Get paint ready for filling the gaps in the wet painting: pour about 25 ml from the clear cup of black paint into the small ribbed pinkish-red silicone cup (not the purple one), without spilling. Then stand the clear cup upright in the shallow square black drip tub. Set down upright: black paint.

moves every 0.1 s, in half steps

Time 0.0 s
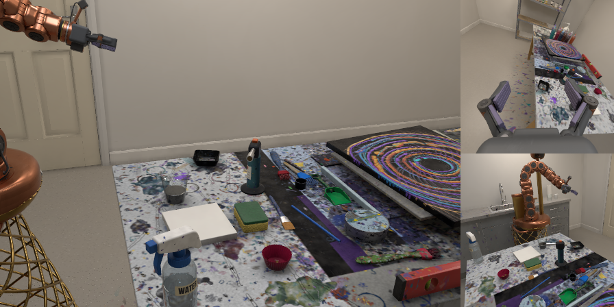C525 R412574601594529517526468409096e332515552

hold
R503504495500502502500
R510510490503504504500
R525520478505508505500
R536530463508514509500
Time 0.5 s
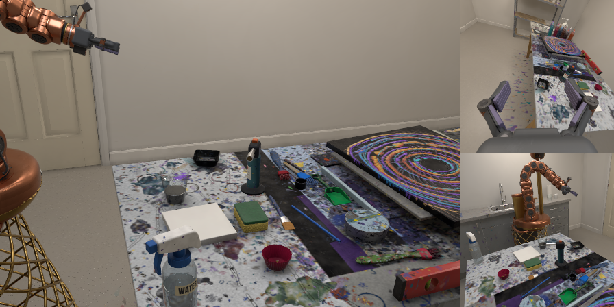C525 R415577598594532514523471407096e333515552

R548540449508520513500
R555546440511524516500
R557550433511524516500e557504500
R555552430511524516500e560506498
R553554428511524516500
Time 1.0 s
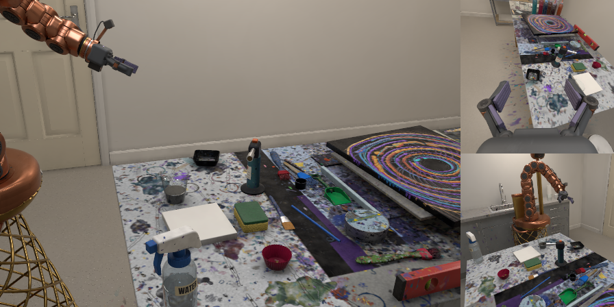C525 R428588583590543499508482402096e345517553

R548550427511524516500
R546548423511524516500
R543550422511524516500e560506482
R541550420511524516500
R537550419511524516500
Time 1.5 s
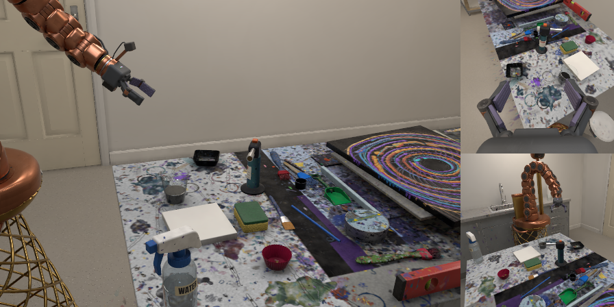C525 R442603561580558484486492401096e360519551

R530550418511524516500
R528550416511524516500
R524550415513526516500e564510457
R522552415513526518500
R519550420511524516500
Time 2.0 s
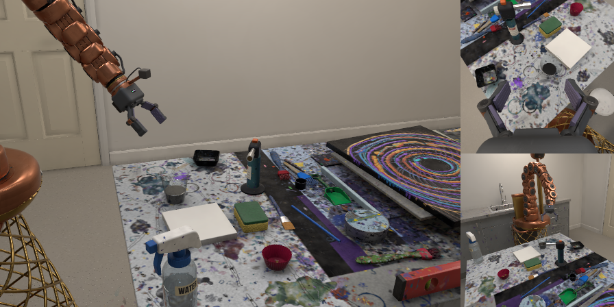C525 R449616541566570475466498406096e376522542

R514544431509520515500
R509532446506516511500
R504522465505510507500
R501512482503506504500
hold
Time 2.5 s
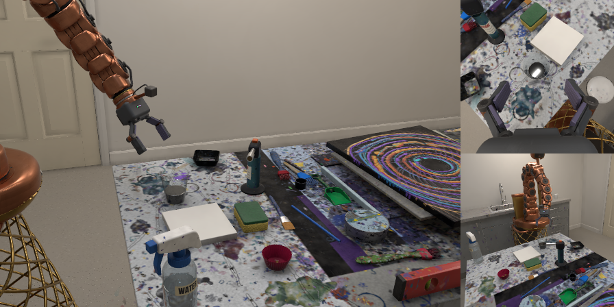C525 R451624528556578471454500411096e386524534

hold
hold
R500506500e502508498
R500520500e502522498
R500536500e500536498
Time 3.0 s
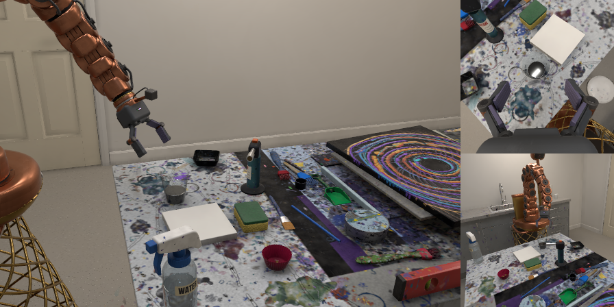C525 R451626528556578471454500411096e386526533

R500544500e500544500
R500540500e500540498
R500526500e498528498
Re498510498
hold
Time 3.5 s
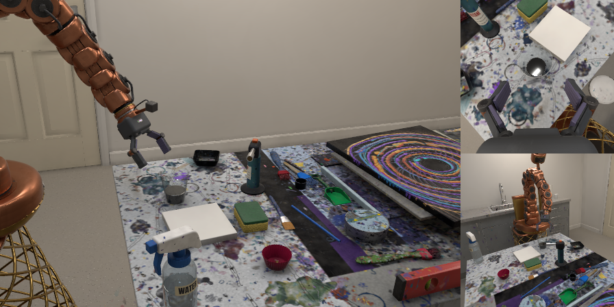C525 R451634528556578471454500411096e386534533

hold
hold
hold
R506508497
R513518494
R525534490
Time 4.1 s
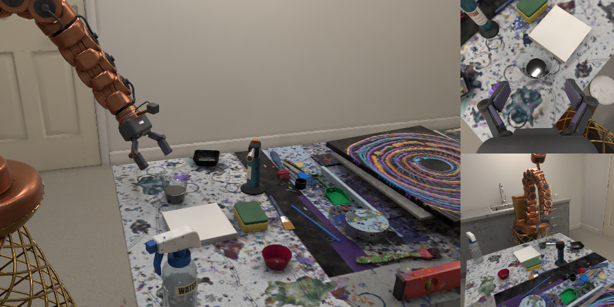C525 R452635528556578471454500411096e388535535

R532544486
R536550484e541540538
R534550484e542542533
R530542485e538538522
R524532488
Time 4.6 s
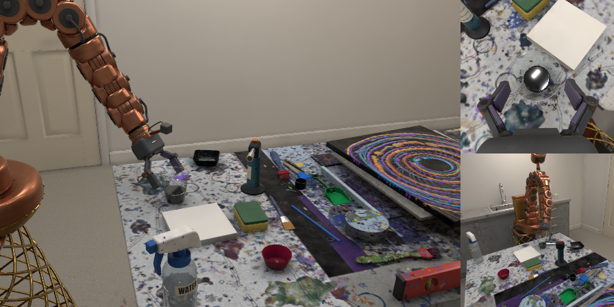C525 R461648524556578471454499411096e399545543

R517520493
R511508496
hold
hold
hold
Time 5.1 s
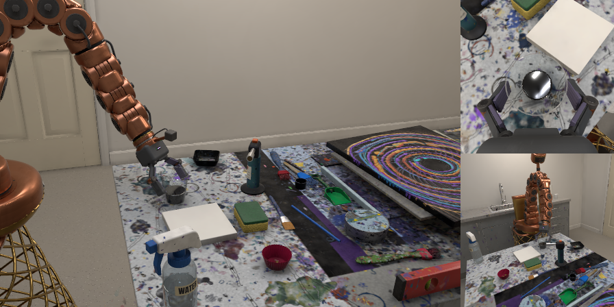C525 R464651522556578471454500411096e402548543

R502500500500500500467
hold
R500500500
hold
hold
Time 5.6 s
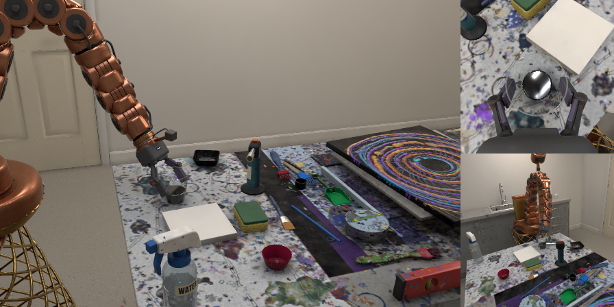C525 R464651522556578471454500411080e402548543

hold
hold
hold
hold
hold
R500496500
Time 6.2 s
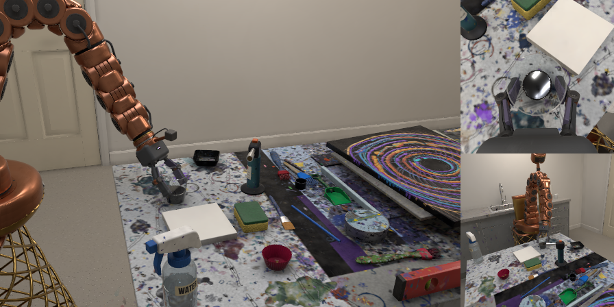C525 R464651522556578471454500411066e402548543

R502488500
R505476495500498498500
R510468488
R517458479500496500500
R527452471500492502500
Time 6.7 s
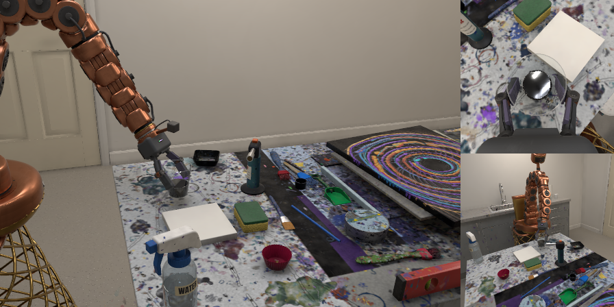C525 R466644520557577472456500410066e399544540

R537450457498488502500
R545454445496486501500
R554458436492484501500
R561466429486484502500
R562478422481482505500
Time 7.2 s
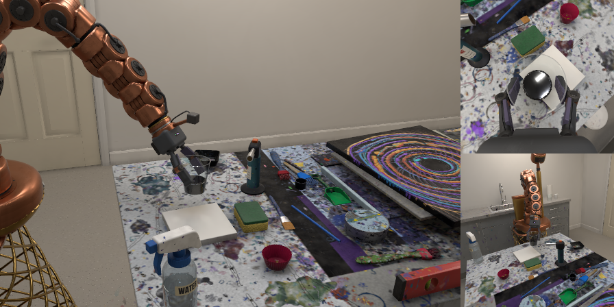C525 R480632503558577474469492405066e404538515

R564486422477482506500
R564492422472482505500
R566494424468480505500
R566496424468480505500
R568498423468482503500
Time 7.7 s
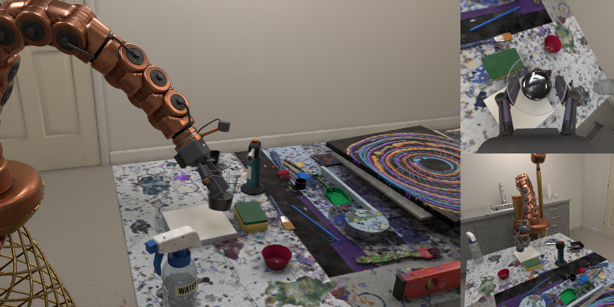C525 R496631484558575466484470406066e415544502

R566496424466480502500
R566500426465480500500
R568500425467480500500e546538484
R569506427467480500500e547544480
R568508425467482498500
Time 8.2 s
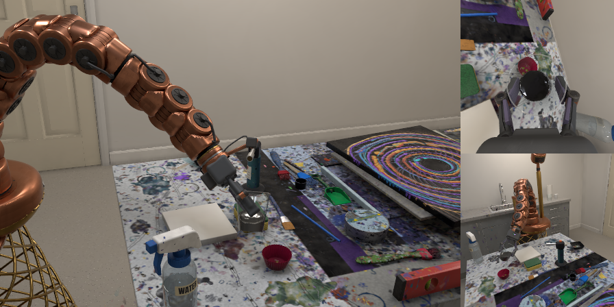C525 R515632461563563455501441419066e427554496

R563514430469482497500
R557520440473482497500
R550520451477484496500
R539524467481488497500
R528520477487490498500
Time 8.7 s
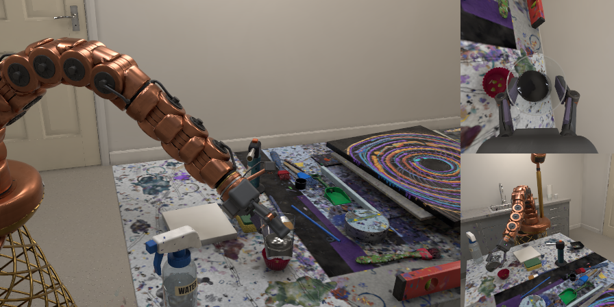C525 R528637446570552451509426433066e437567491

R516514489492494499500
R510510498
hold
R500502502
hold
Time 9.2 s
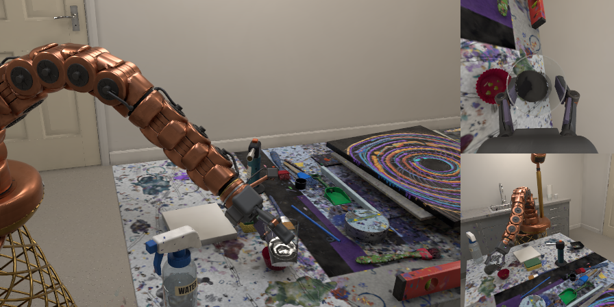C525 R529639445571551451510424436066e439570490

hold
hold
hold
hold
hold
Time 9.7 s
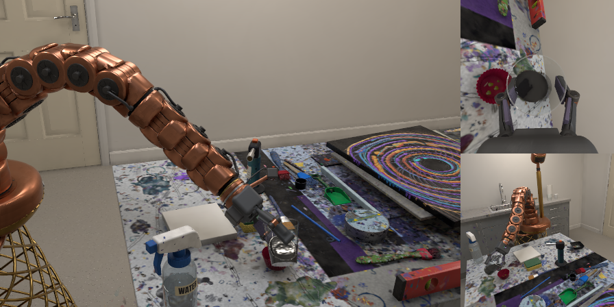C525 R529639445571551451510424435066e439570490

hold
hold
hold
hold
hold
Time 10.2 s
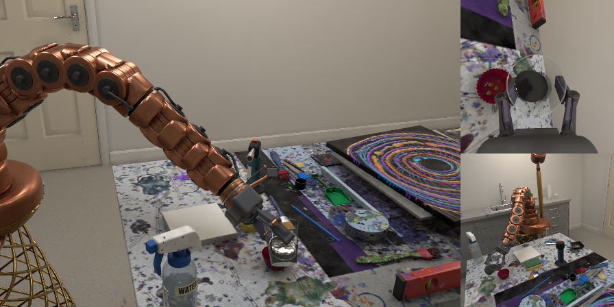C525 R529639445571551451510424435066e439570490

hold
hold
hold
hold
hold
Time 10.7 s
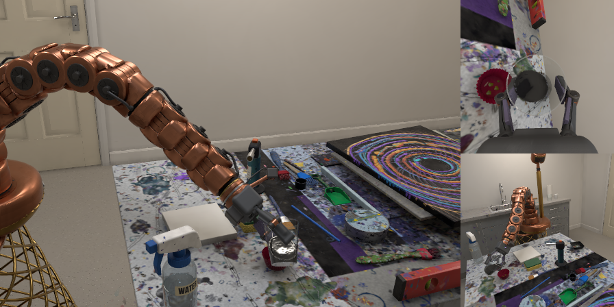C525 R529639445571551451510424435066e439570490

hold
hold
hold
hold
hold
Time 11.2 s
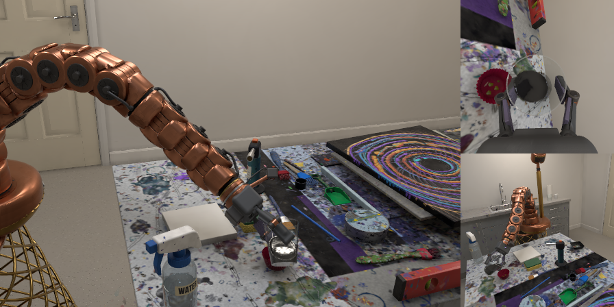C525 R529639445571551451510424435066e439570490

hold
hold
hold
hold
hold
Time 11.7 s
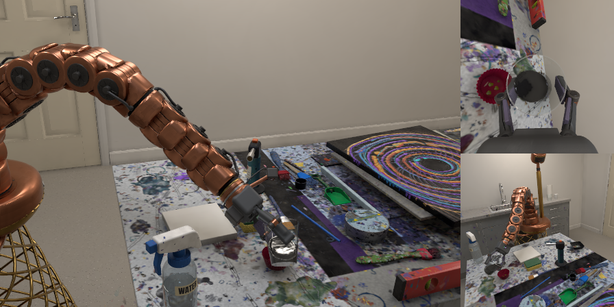C525 R529639445571551451510424435066e439570490

hold
hold
hold
hold
hold
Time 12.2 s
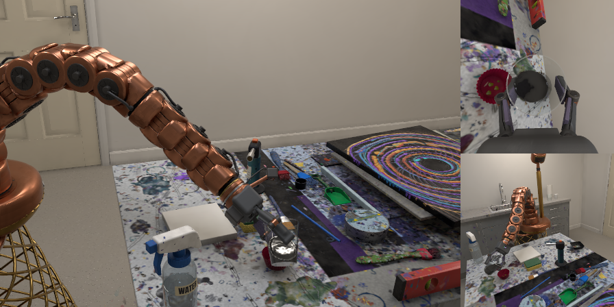C525 R529639445571551451510424435066e439570490

hold
hold
hold
hold
hold
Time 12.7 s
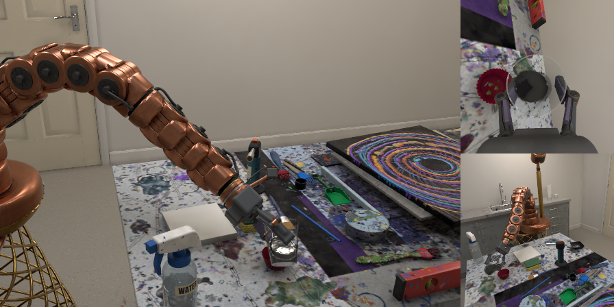C525 R529639445571551451510424435066e439570490

hold
hold
hold
hold
hold
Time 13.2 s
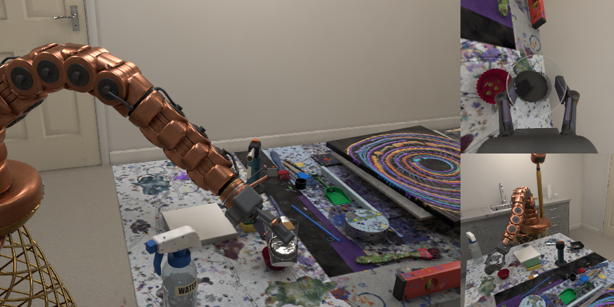C525 R529639445571551451510424435066e439570490

hold
R502500498498500498500
R501502496494500499500
R501506492487500498500
R502508489483500497500
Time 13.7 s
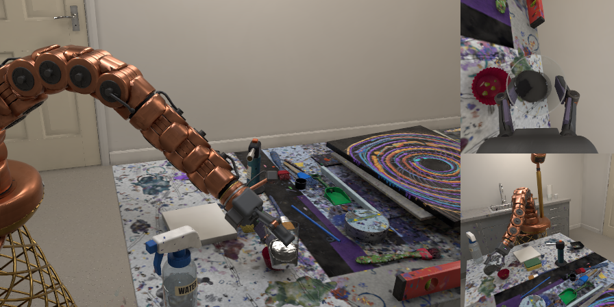C525 R529640444572547448509420440066e440572491

R503508491483500497500
R502506498484500499500
R500502500484500499500
R498502500483500497500
R498504502485500496500
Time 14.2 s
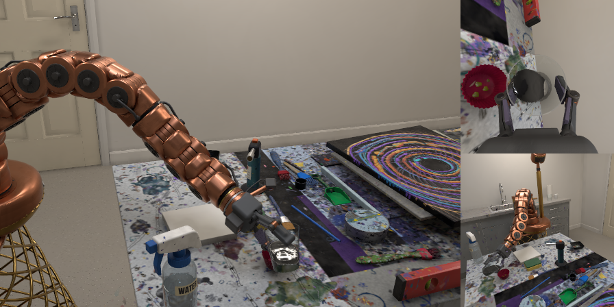C525 R530641443573537442507412453066e442577494

R499504504486500498500
R498502502487502498500
R501500504492500499500
R500498502494500499500
R500498500496500499500
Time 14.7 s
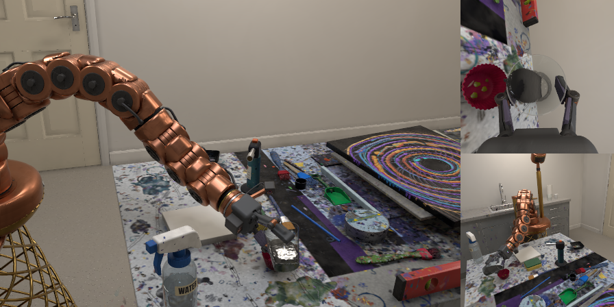C525 R530641444573531439506408461066e443580497

R500498500496500499500
R500498500496500501500
R498498500496500501500
R498498502496500499500
hold
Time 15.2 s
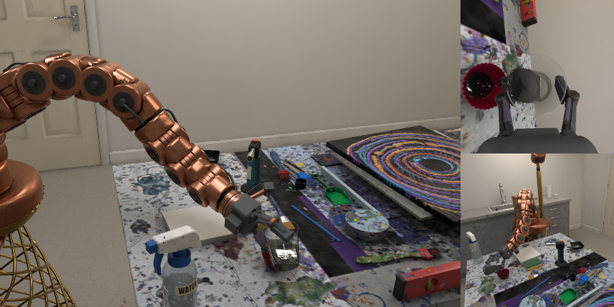C525 R530641444573528438506407464066e443581498

R500498500498500500500
R500498500496500501500
R500498500496500499500
hold
hold
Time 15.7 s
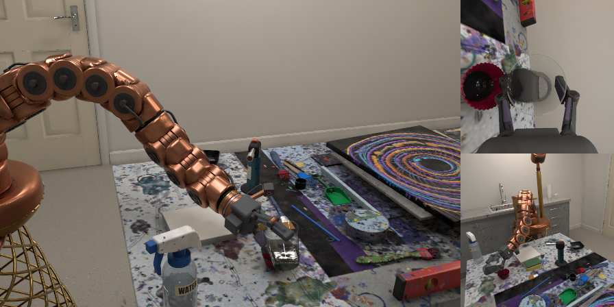C525 R530641444573526438505406466066e443582498

hold
hold
hold
hold
hold
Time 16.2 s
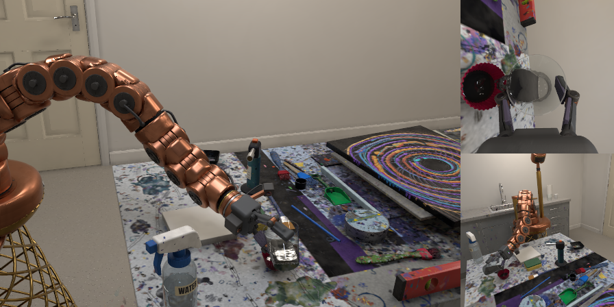C525 R530641444573526437505406466066e443582498

hold
hold
hold
R500500500506500501500
R500500498513500502500
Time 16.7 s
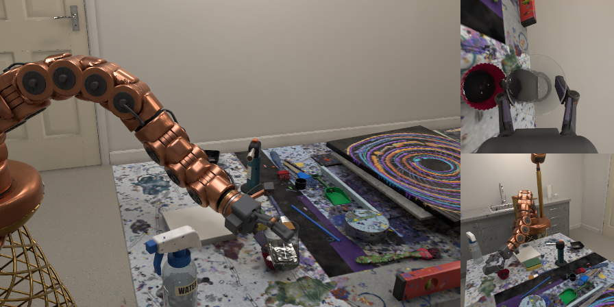C525 R530641444573528438505407464066e443581498

R501498496523500504500
R501498496529500505500
R499494496533500504500
R500492498533500504500
R500492500527498505500
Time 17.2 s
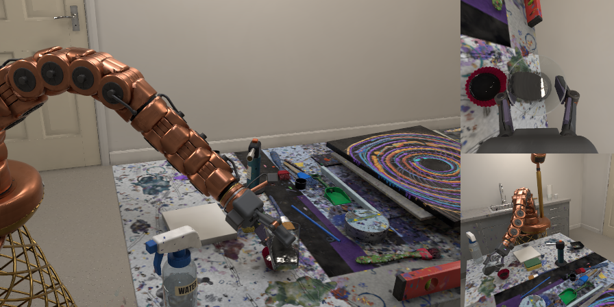C525 R530640443571545447508419442066e441573491

R500492500519498503500
R500494498510500500500
hold
R500500500
hold
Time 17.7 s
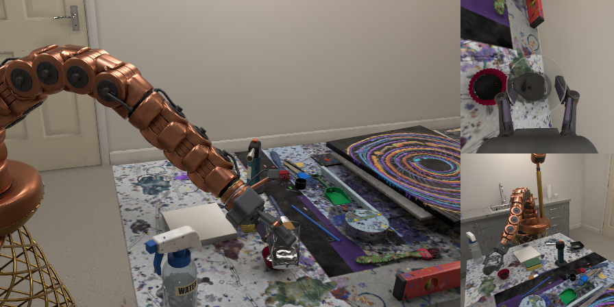C525 R530639443571551451510424435066e439570488

hold
hold
hold
hold
hold
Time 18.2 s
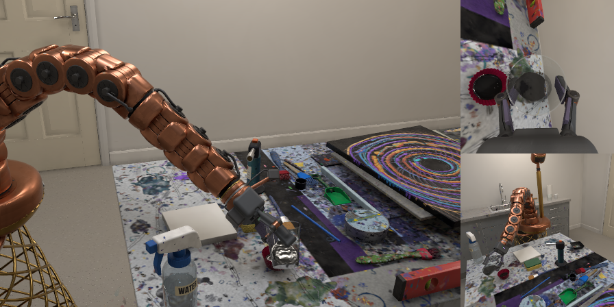C525 R530639443571551451510424435066e439571488

hold
hold
hold
hold
hold
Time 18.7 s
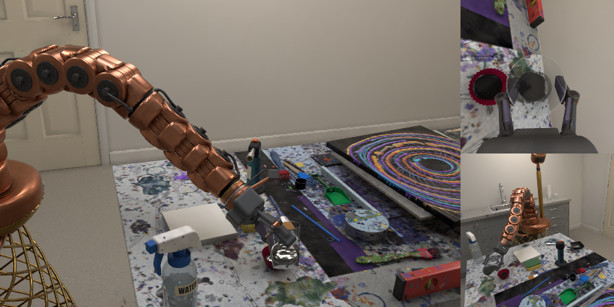C525 R530639443571551451510424435066e439571488

hold
hold
hold
hold
hold
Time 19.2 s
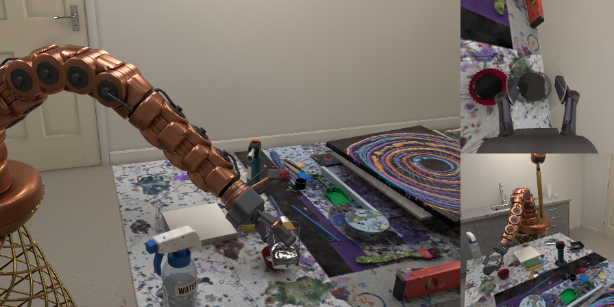C525 R530639443571551451510424435066e439571488

hold
hold
hold
hold
hold
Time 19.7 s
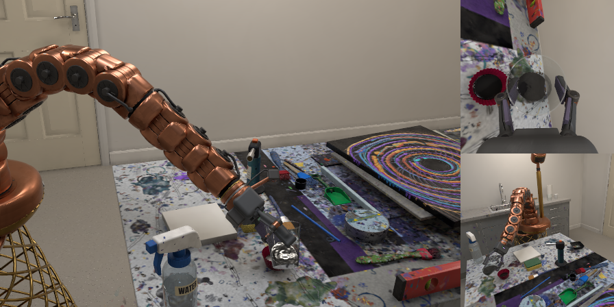C525 R530639443571551451510424435066e439571488

hold
hold
hold
hold
hold
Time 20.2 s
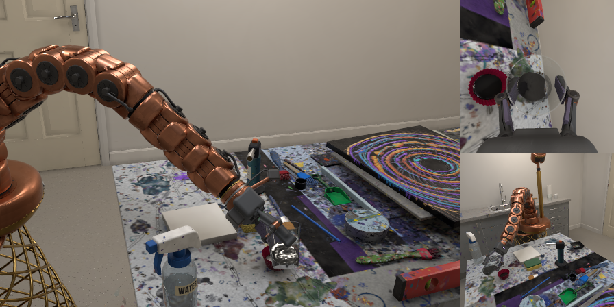C525 R530639443571551451510424435066e439571488

hold
hold
hold
hold
hold
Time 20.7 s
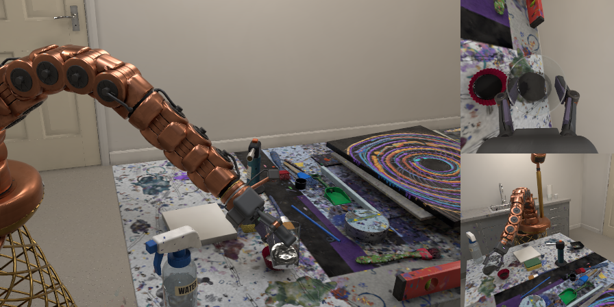C525 R530639443571551451510424435066e439571488

hold
hold
hold
hold
hold
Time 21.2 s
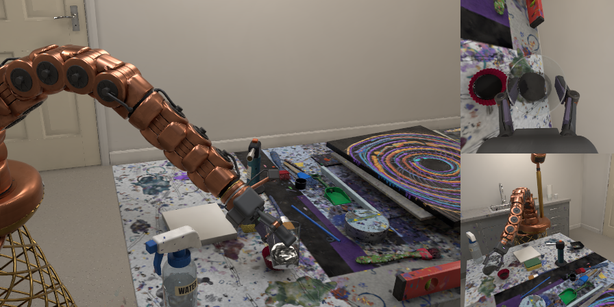C525 R530639443571551451510424435066e439571488

hold
hold
hold
hold
hold
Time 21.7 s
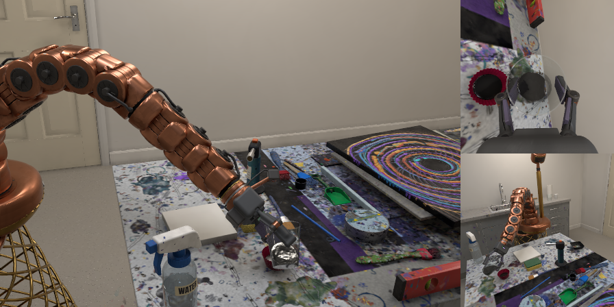C525 R530639443571551451510424435066e439571488

R500500500498500500500
R500502500494500499500
R500504500487500498500
R500506502483500497500
R500506502479500497500
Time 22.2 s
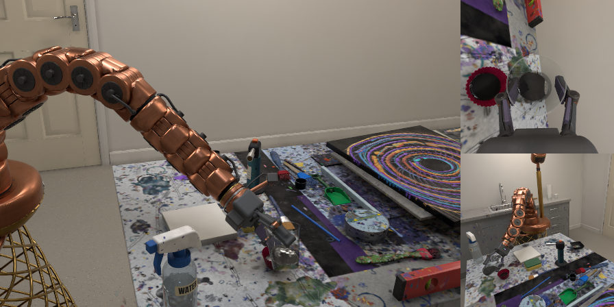C525 R530640443572546448509419441066e440573491

R500506502479500497500
R500506502481500497500
R500504502483500497500
R498504502486500498500
R498502502486500498500
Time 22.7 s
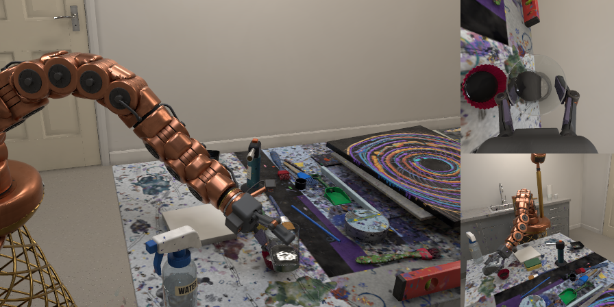C525 R530641443573534441507410456066e442578495

R500502502487500498500
R500502502491500497500
R498500502494502499500e502504498
R498498500e501500496
R500502502496500499500
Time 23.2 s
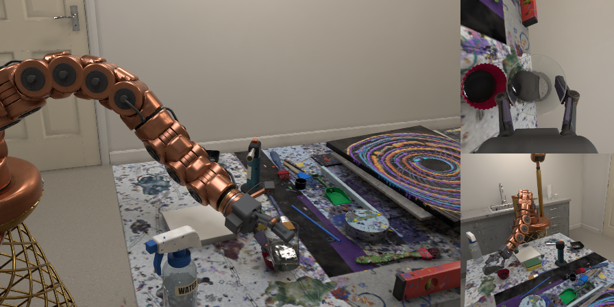C525 R530641444573530439506408462066e443581499

R500502500496500499500e502502486
R500494500496500499500
R500496502e502496487
R500498502496502499500
R500496500496500499500
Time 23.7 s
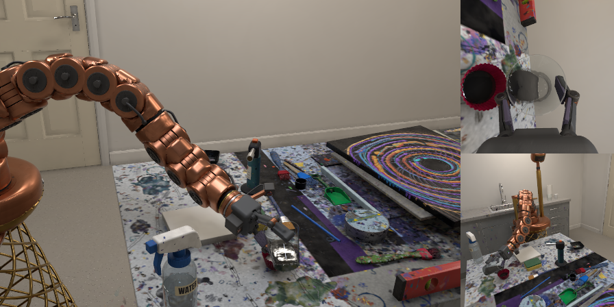C525 R530641444573527437505406465066e443582499

R500498502496500501500
R498498500496500501500e500496486
hold
Re501498484
Re501498482
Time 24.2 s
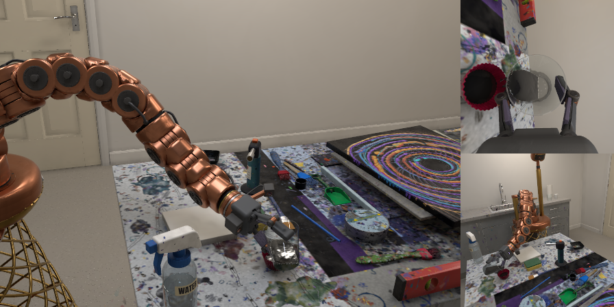C525 R530641444573526437505406468066e443583500

Re501494482
R502498502
Re501494482
R500500502e501494482
hold
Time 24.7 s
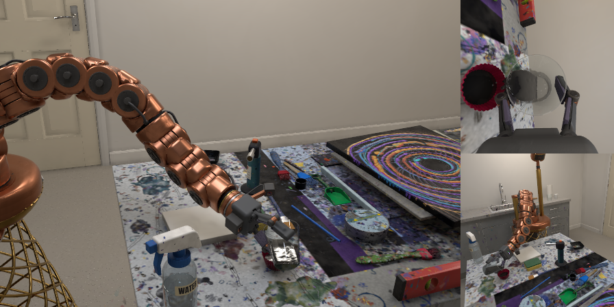C525 R530641444573526437505406467066e444583500

hold
hold
R500500498506500501500
R499500496514500502500
R501498494523500502500
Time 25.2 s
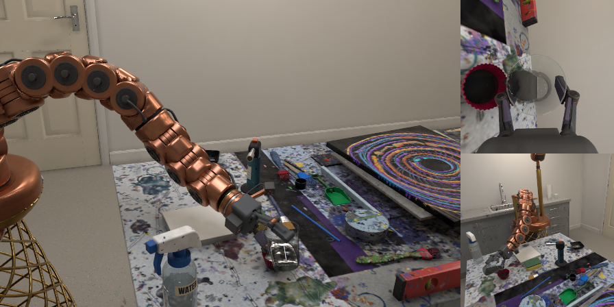C525 R530641444573531439506408461066e443581499

R501494494529500505500
R499492496534500506500
R500488498533500504500
R500494500529500503500
R500498500521498503500
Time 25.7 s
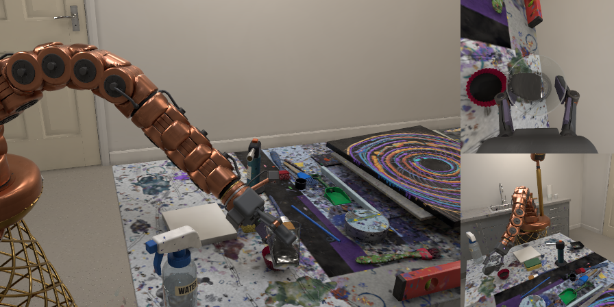C525 R530639443571549450509422437066e441571492

R500500500511498502500
hold
hold
hold
hold
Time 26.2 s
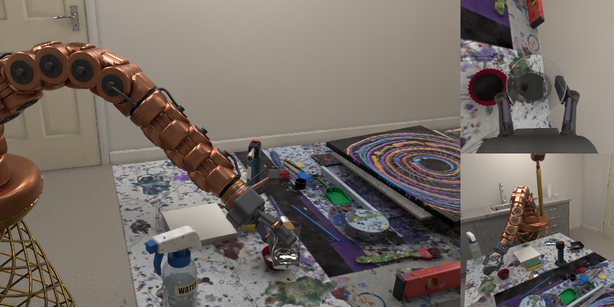C525 R530639443571551452510424435066e441569490

hold
hold
hold
hold
hold
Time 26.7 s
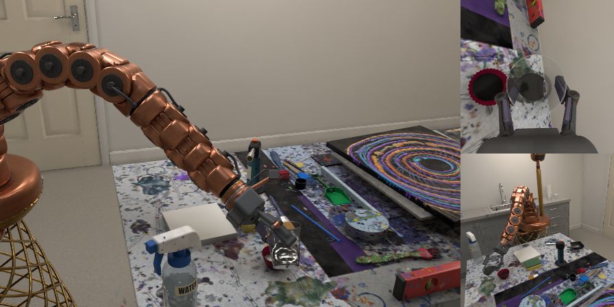C525 R530639443571551452510424435066e441570490

hold
hold
hold
hold
hold
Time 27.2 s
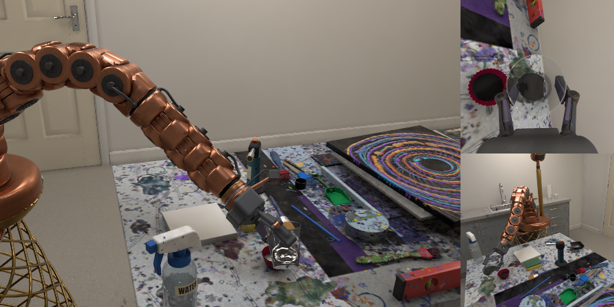C525 R530639443571551452510424435066e441570490

hold
hold
hold
hold
hold
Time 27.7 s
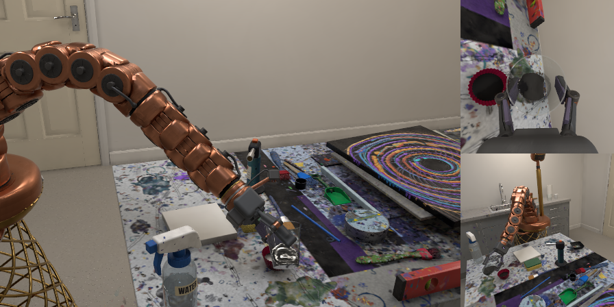C525 R530639443571551452510424435066e441570490

hold
hold
hold
hold
hold
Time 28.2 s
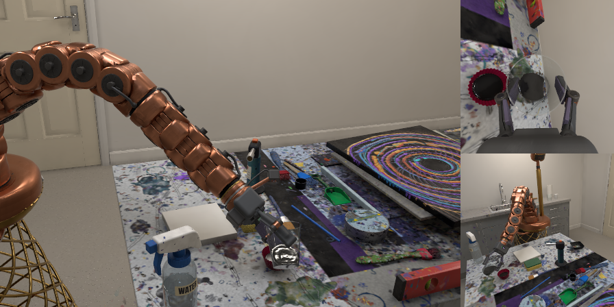C525 R530639443571551452510424435066e441570490

hold
hold
hold
hold
hold
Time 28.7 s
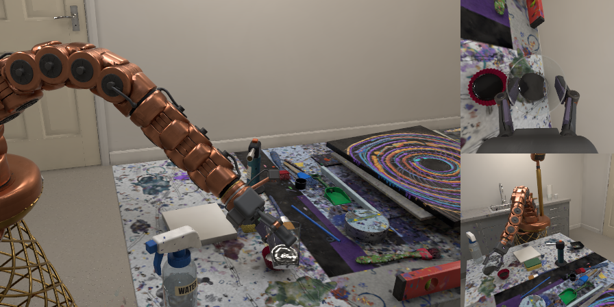C525 R530639443571551452510424435066e441570490

hold
hold
hold
hold
hold
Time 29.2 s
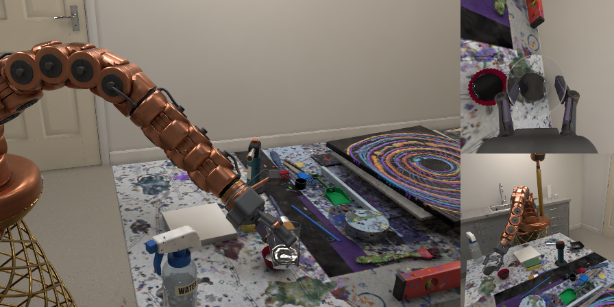C525 R530639443571551452510424435066e441570490

hold
hold
hold
hold
R498494502502500500500
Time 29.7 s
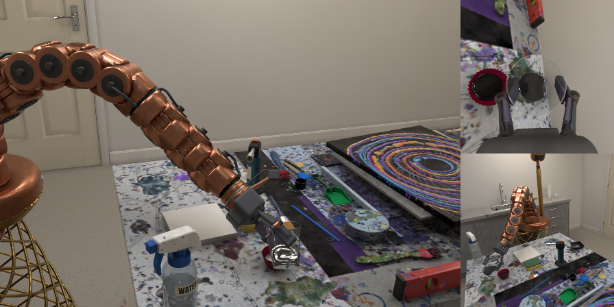C525 R530639443571551452510424435066e441570490

R495490507504500499500
R489484516506500501500
R480482528509500503500
R471476542513498502500
R461474557514496502500e462454529
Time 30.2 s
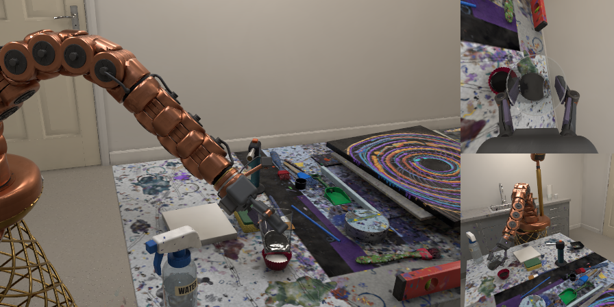C525 R526635449571555456511429430066e437563492

R447480572517496503500e457452536
R440484585517496503500
R434488588519496505500
R434494590519496505500
R433500593521494506500
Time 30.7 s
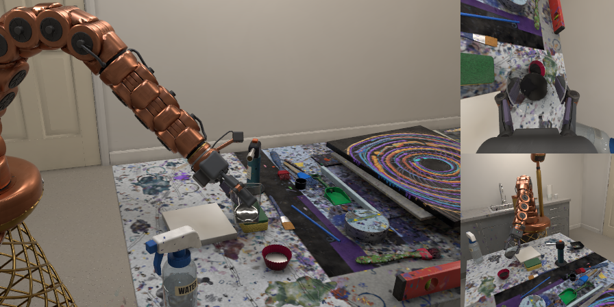C525 R509631472572563469516442420066e424550501

R435498594521494506500
R435504594521494506500
R439500596521494506500
R439504596522494508500
R444500597523494506500
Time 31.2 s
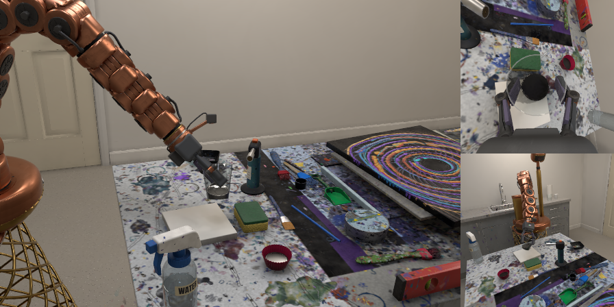C525 R492631497569571485523459412066e411541505

R446502601526494508500
R453502604526492508500
R461498606526492508500
R466500607526492510500
R474502610524492510500
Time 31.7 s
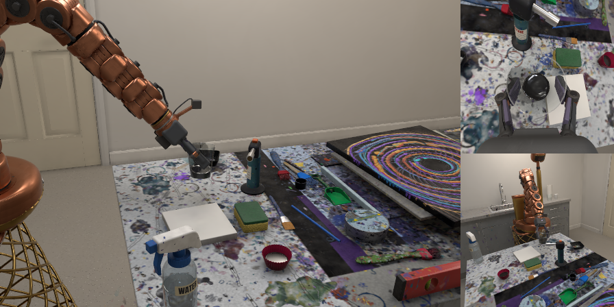C525 R481631525564576506530482406066e403536512

R481502611524492508500
R489502612521492506500
R495504612517492507500
R501506613513492506500
R505506613509492503500
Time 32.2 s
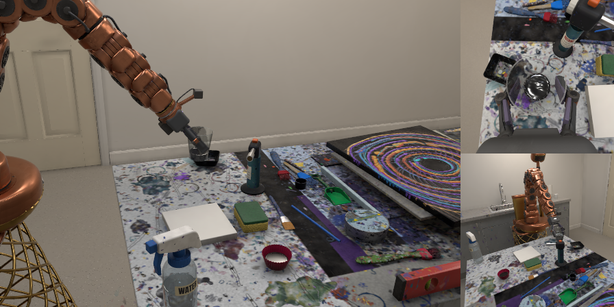C525 R479632551559578520536497407066e404536529

R509508610506492501500
R512510605504494499500
R512516591502496500500
R510520580502496500500
R509518561502496500500
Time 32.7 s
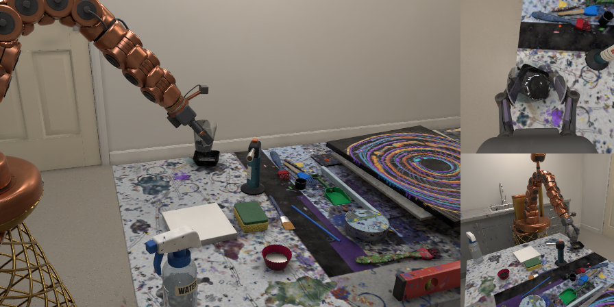C525 R481636577557578525540499409066e405542552

R506514544502496500500
R502512526
R502510512
R501506504
hold
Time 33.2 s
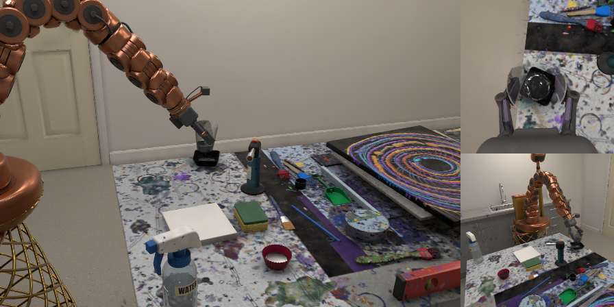C525 R482639583557578527542500409066e407545556

hold
hold
hold
hold
hold
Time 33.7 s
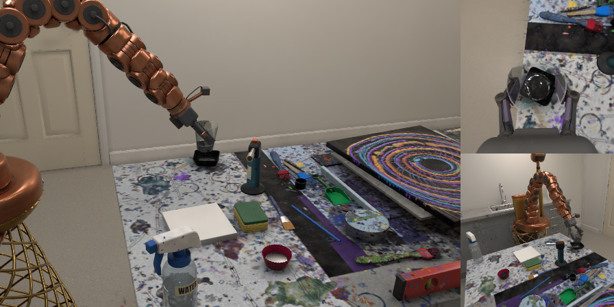C525 R482639583557578527542500409066e408545555

hold
R502506500e493512505
R502512498e501514496
R502518498e515510479
R502518498e528506463
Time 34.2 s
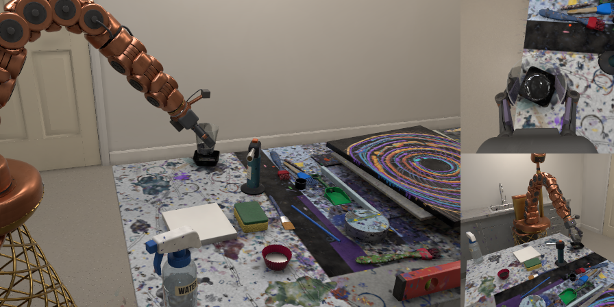C525 R482642583557578527542500409066e408547554

R502522498e532514452
R500522500e531520446
R497530496e531528444
R495534497e527532455
R498520502e516524475
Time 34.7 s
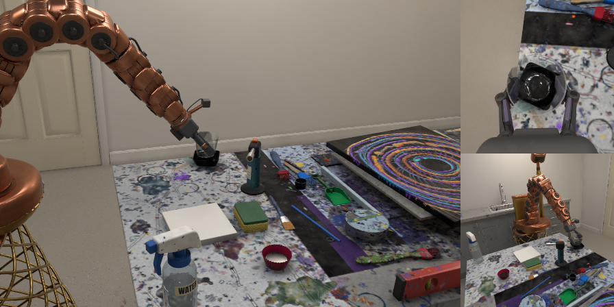C525 R482648583557578527542500409066e417553542

R500510502500500498500e506514489
R500506500
hold
hold
hold
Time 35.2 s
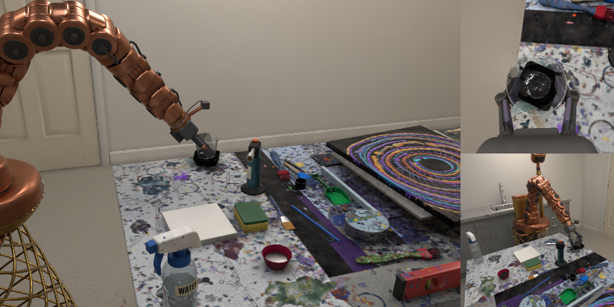C525 R482650583558577527542500409066e418555540

R502502500500500500530
hold
hold
hold
hold
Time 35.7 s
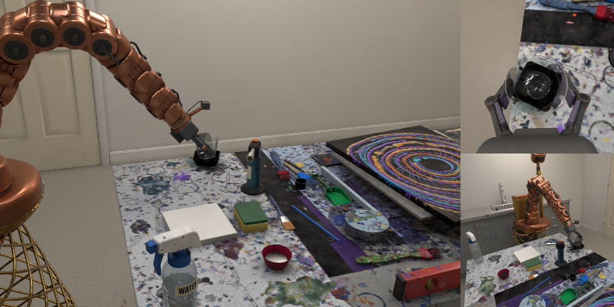C525 R482650583558577527542500409085e418555540

hold
hold
hold
hold
R496496499
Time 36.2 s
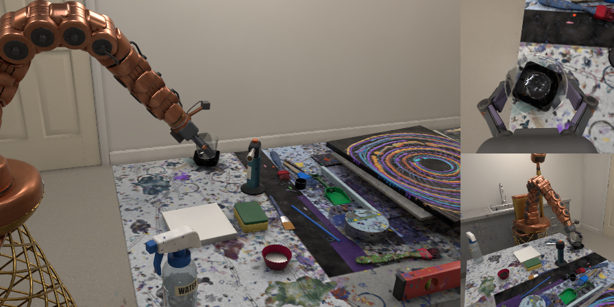C525 R482650583558577527542500409096e418555540

R493490497
R487476494
R480466491
R474454488
R469446485500500502500e448444517
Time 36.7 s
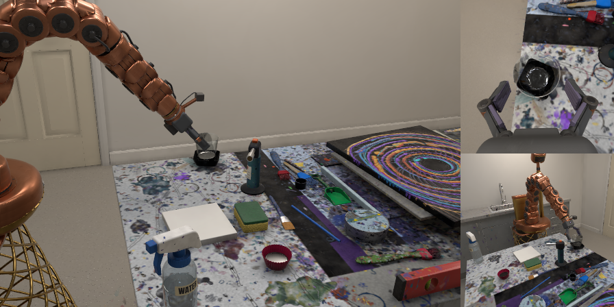C525 R477642580558577527542500409096e412548539

R471442487e451448498
R478444488500500500500e466462467
R478450490e478476441
R476446490
R474444492
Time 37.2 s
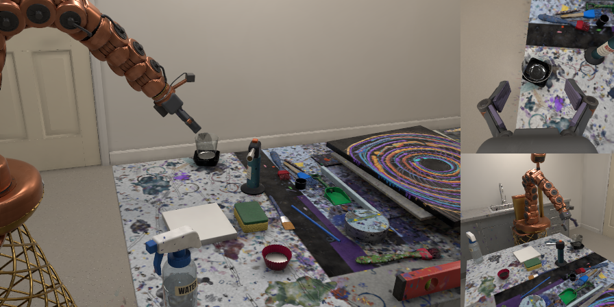C525 R471627578558577527542500409096e402538531

R481456493
R489470496
R496488499
hold
hold
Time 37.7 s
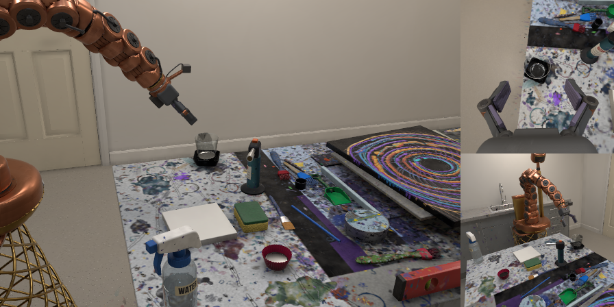C525 R469620576558577527542500409096e399536524

hold
hold
hold
hold
hold
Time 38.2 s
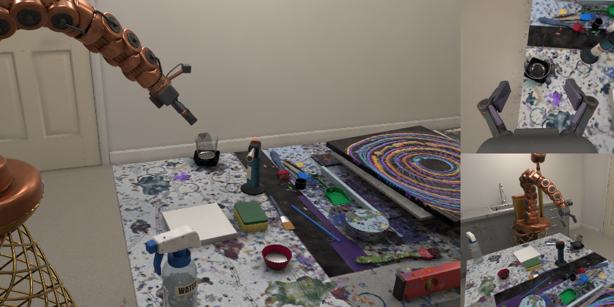C525 R469620576558577527542500409096e399536524

hold
hold
hold
hold
hold
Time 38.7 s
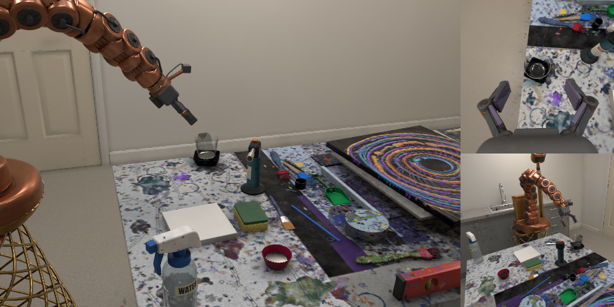C525 R469621576558577527542500409096e399536524

hold
hold
hold
hold
hold
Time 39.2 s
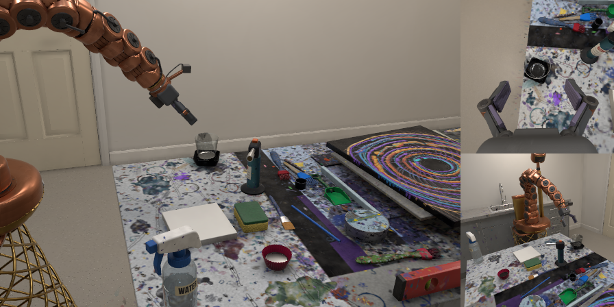C525 R469620576558577527542500409096e399536524

done
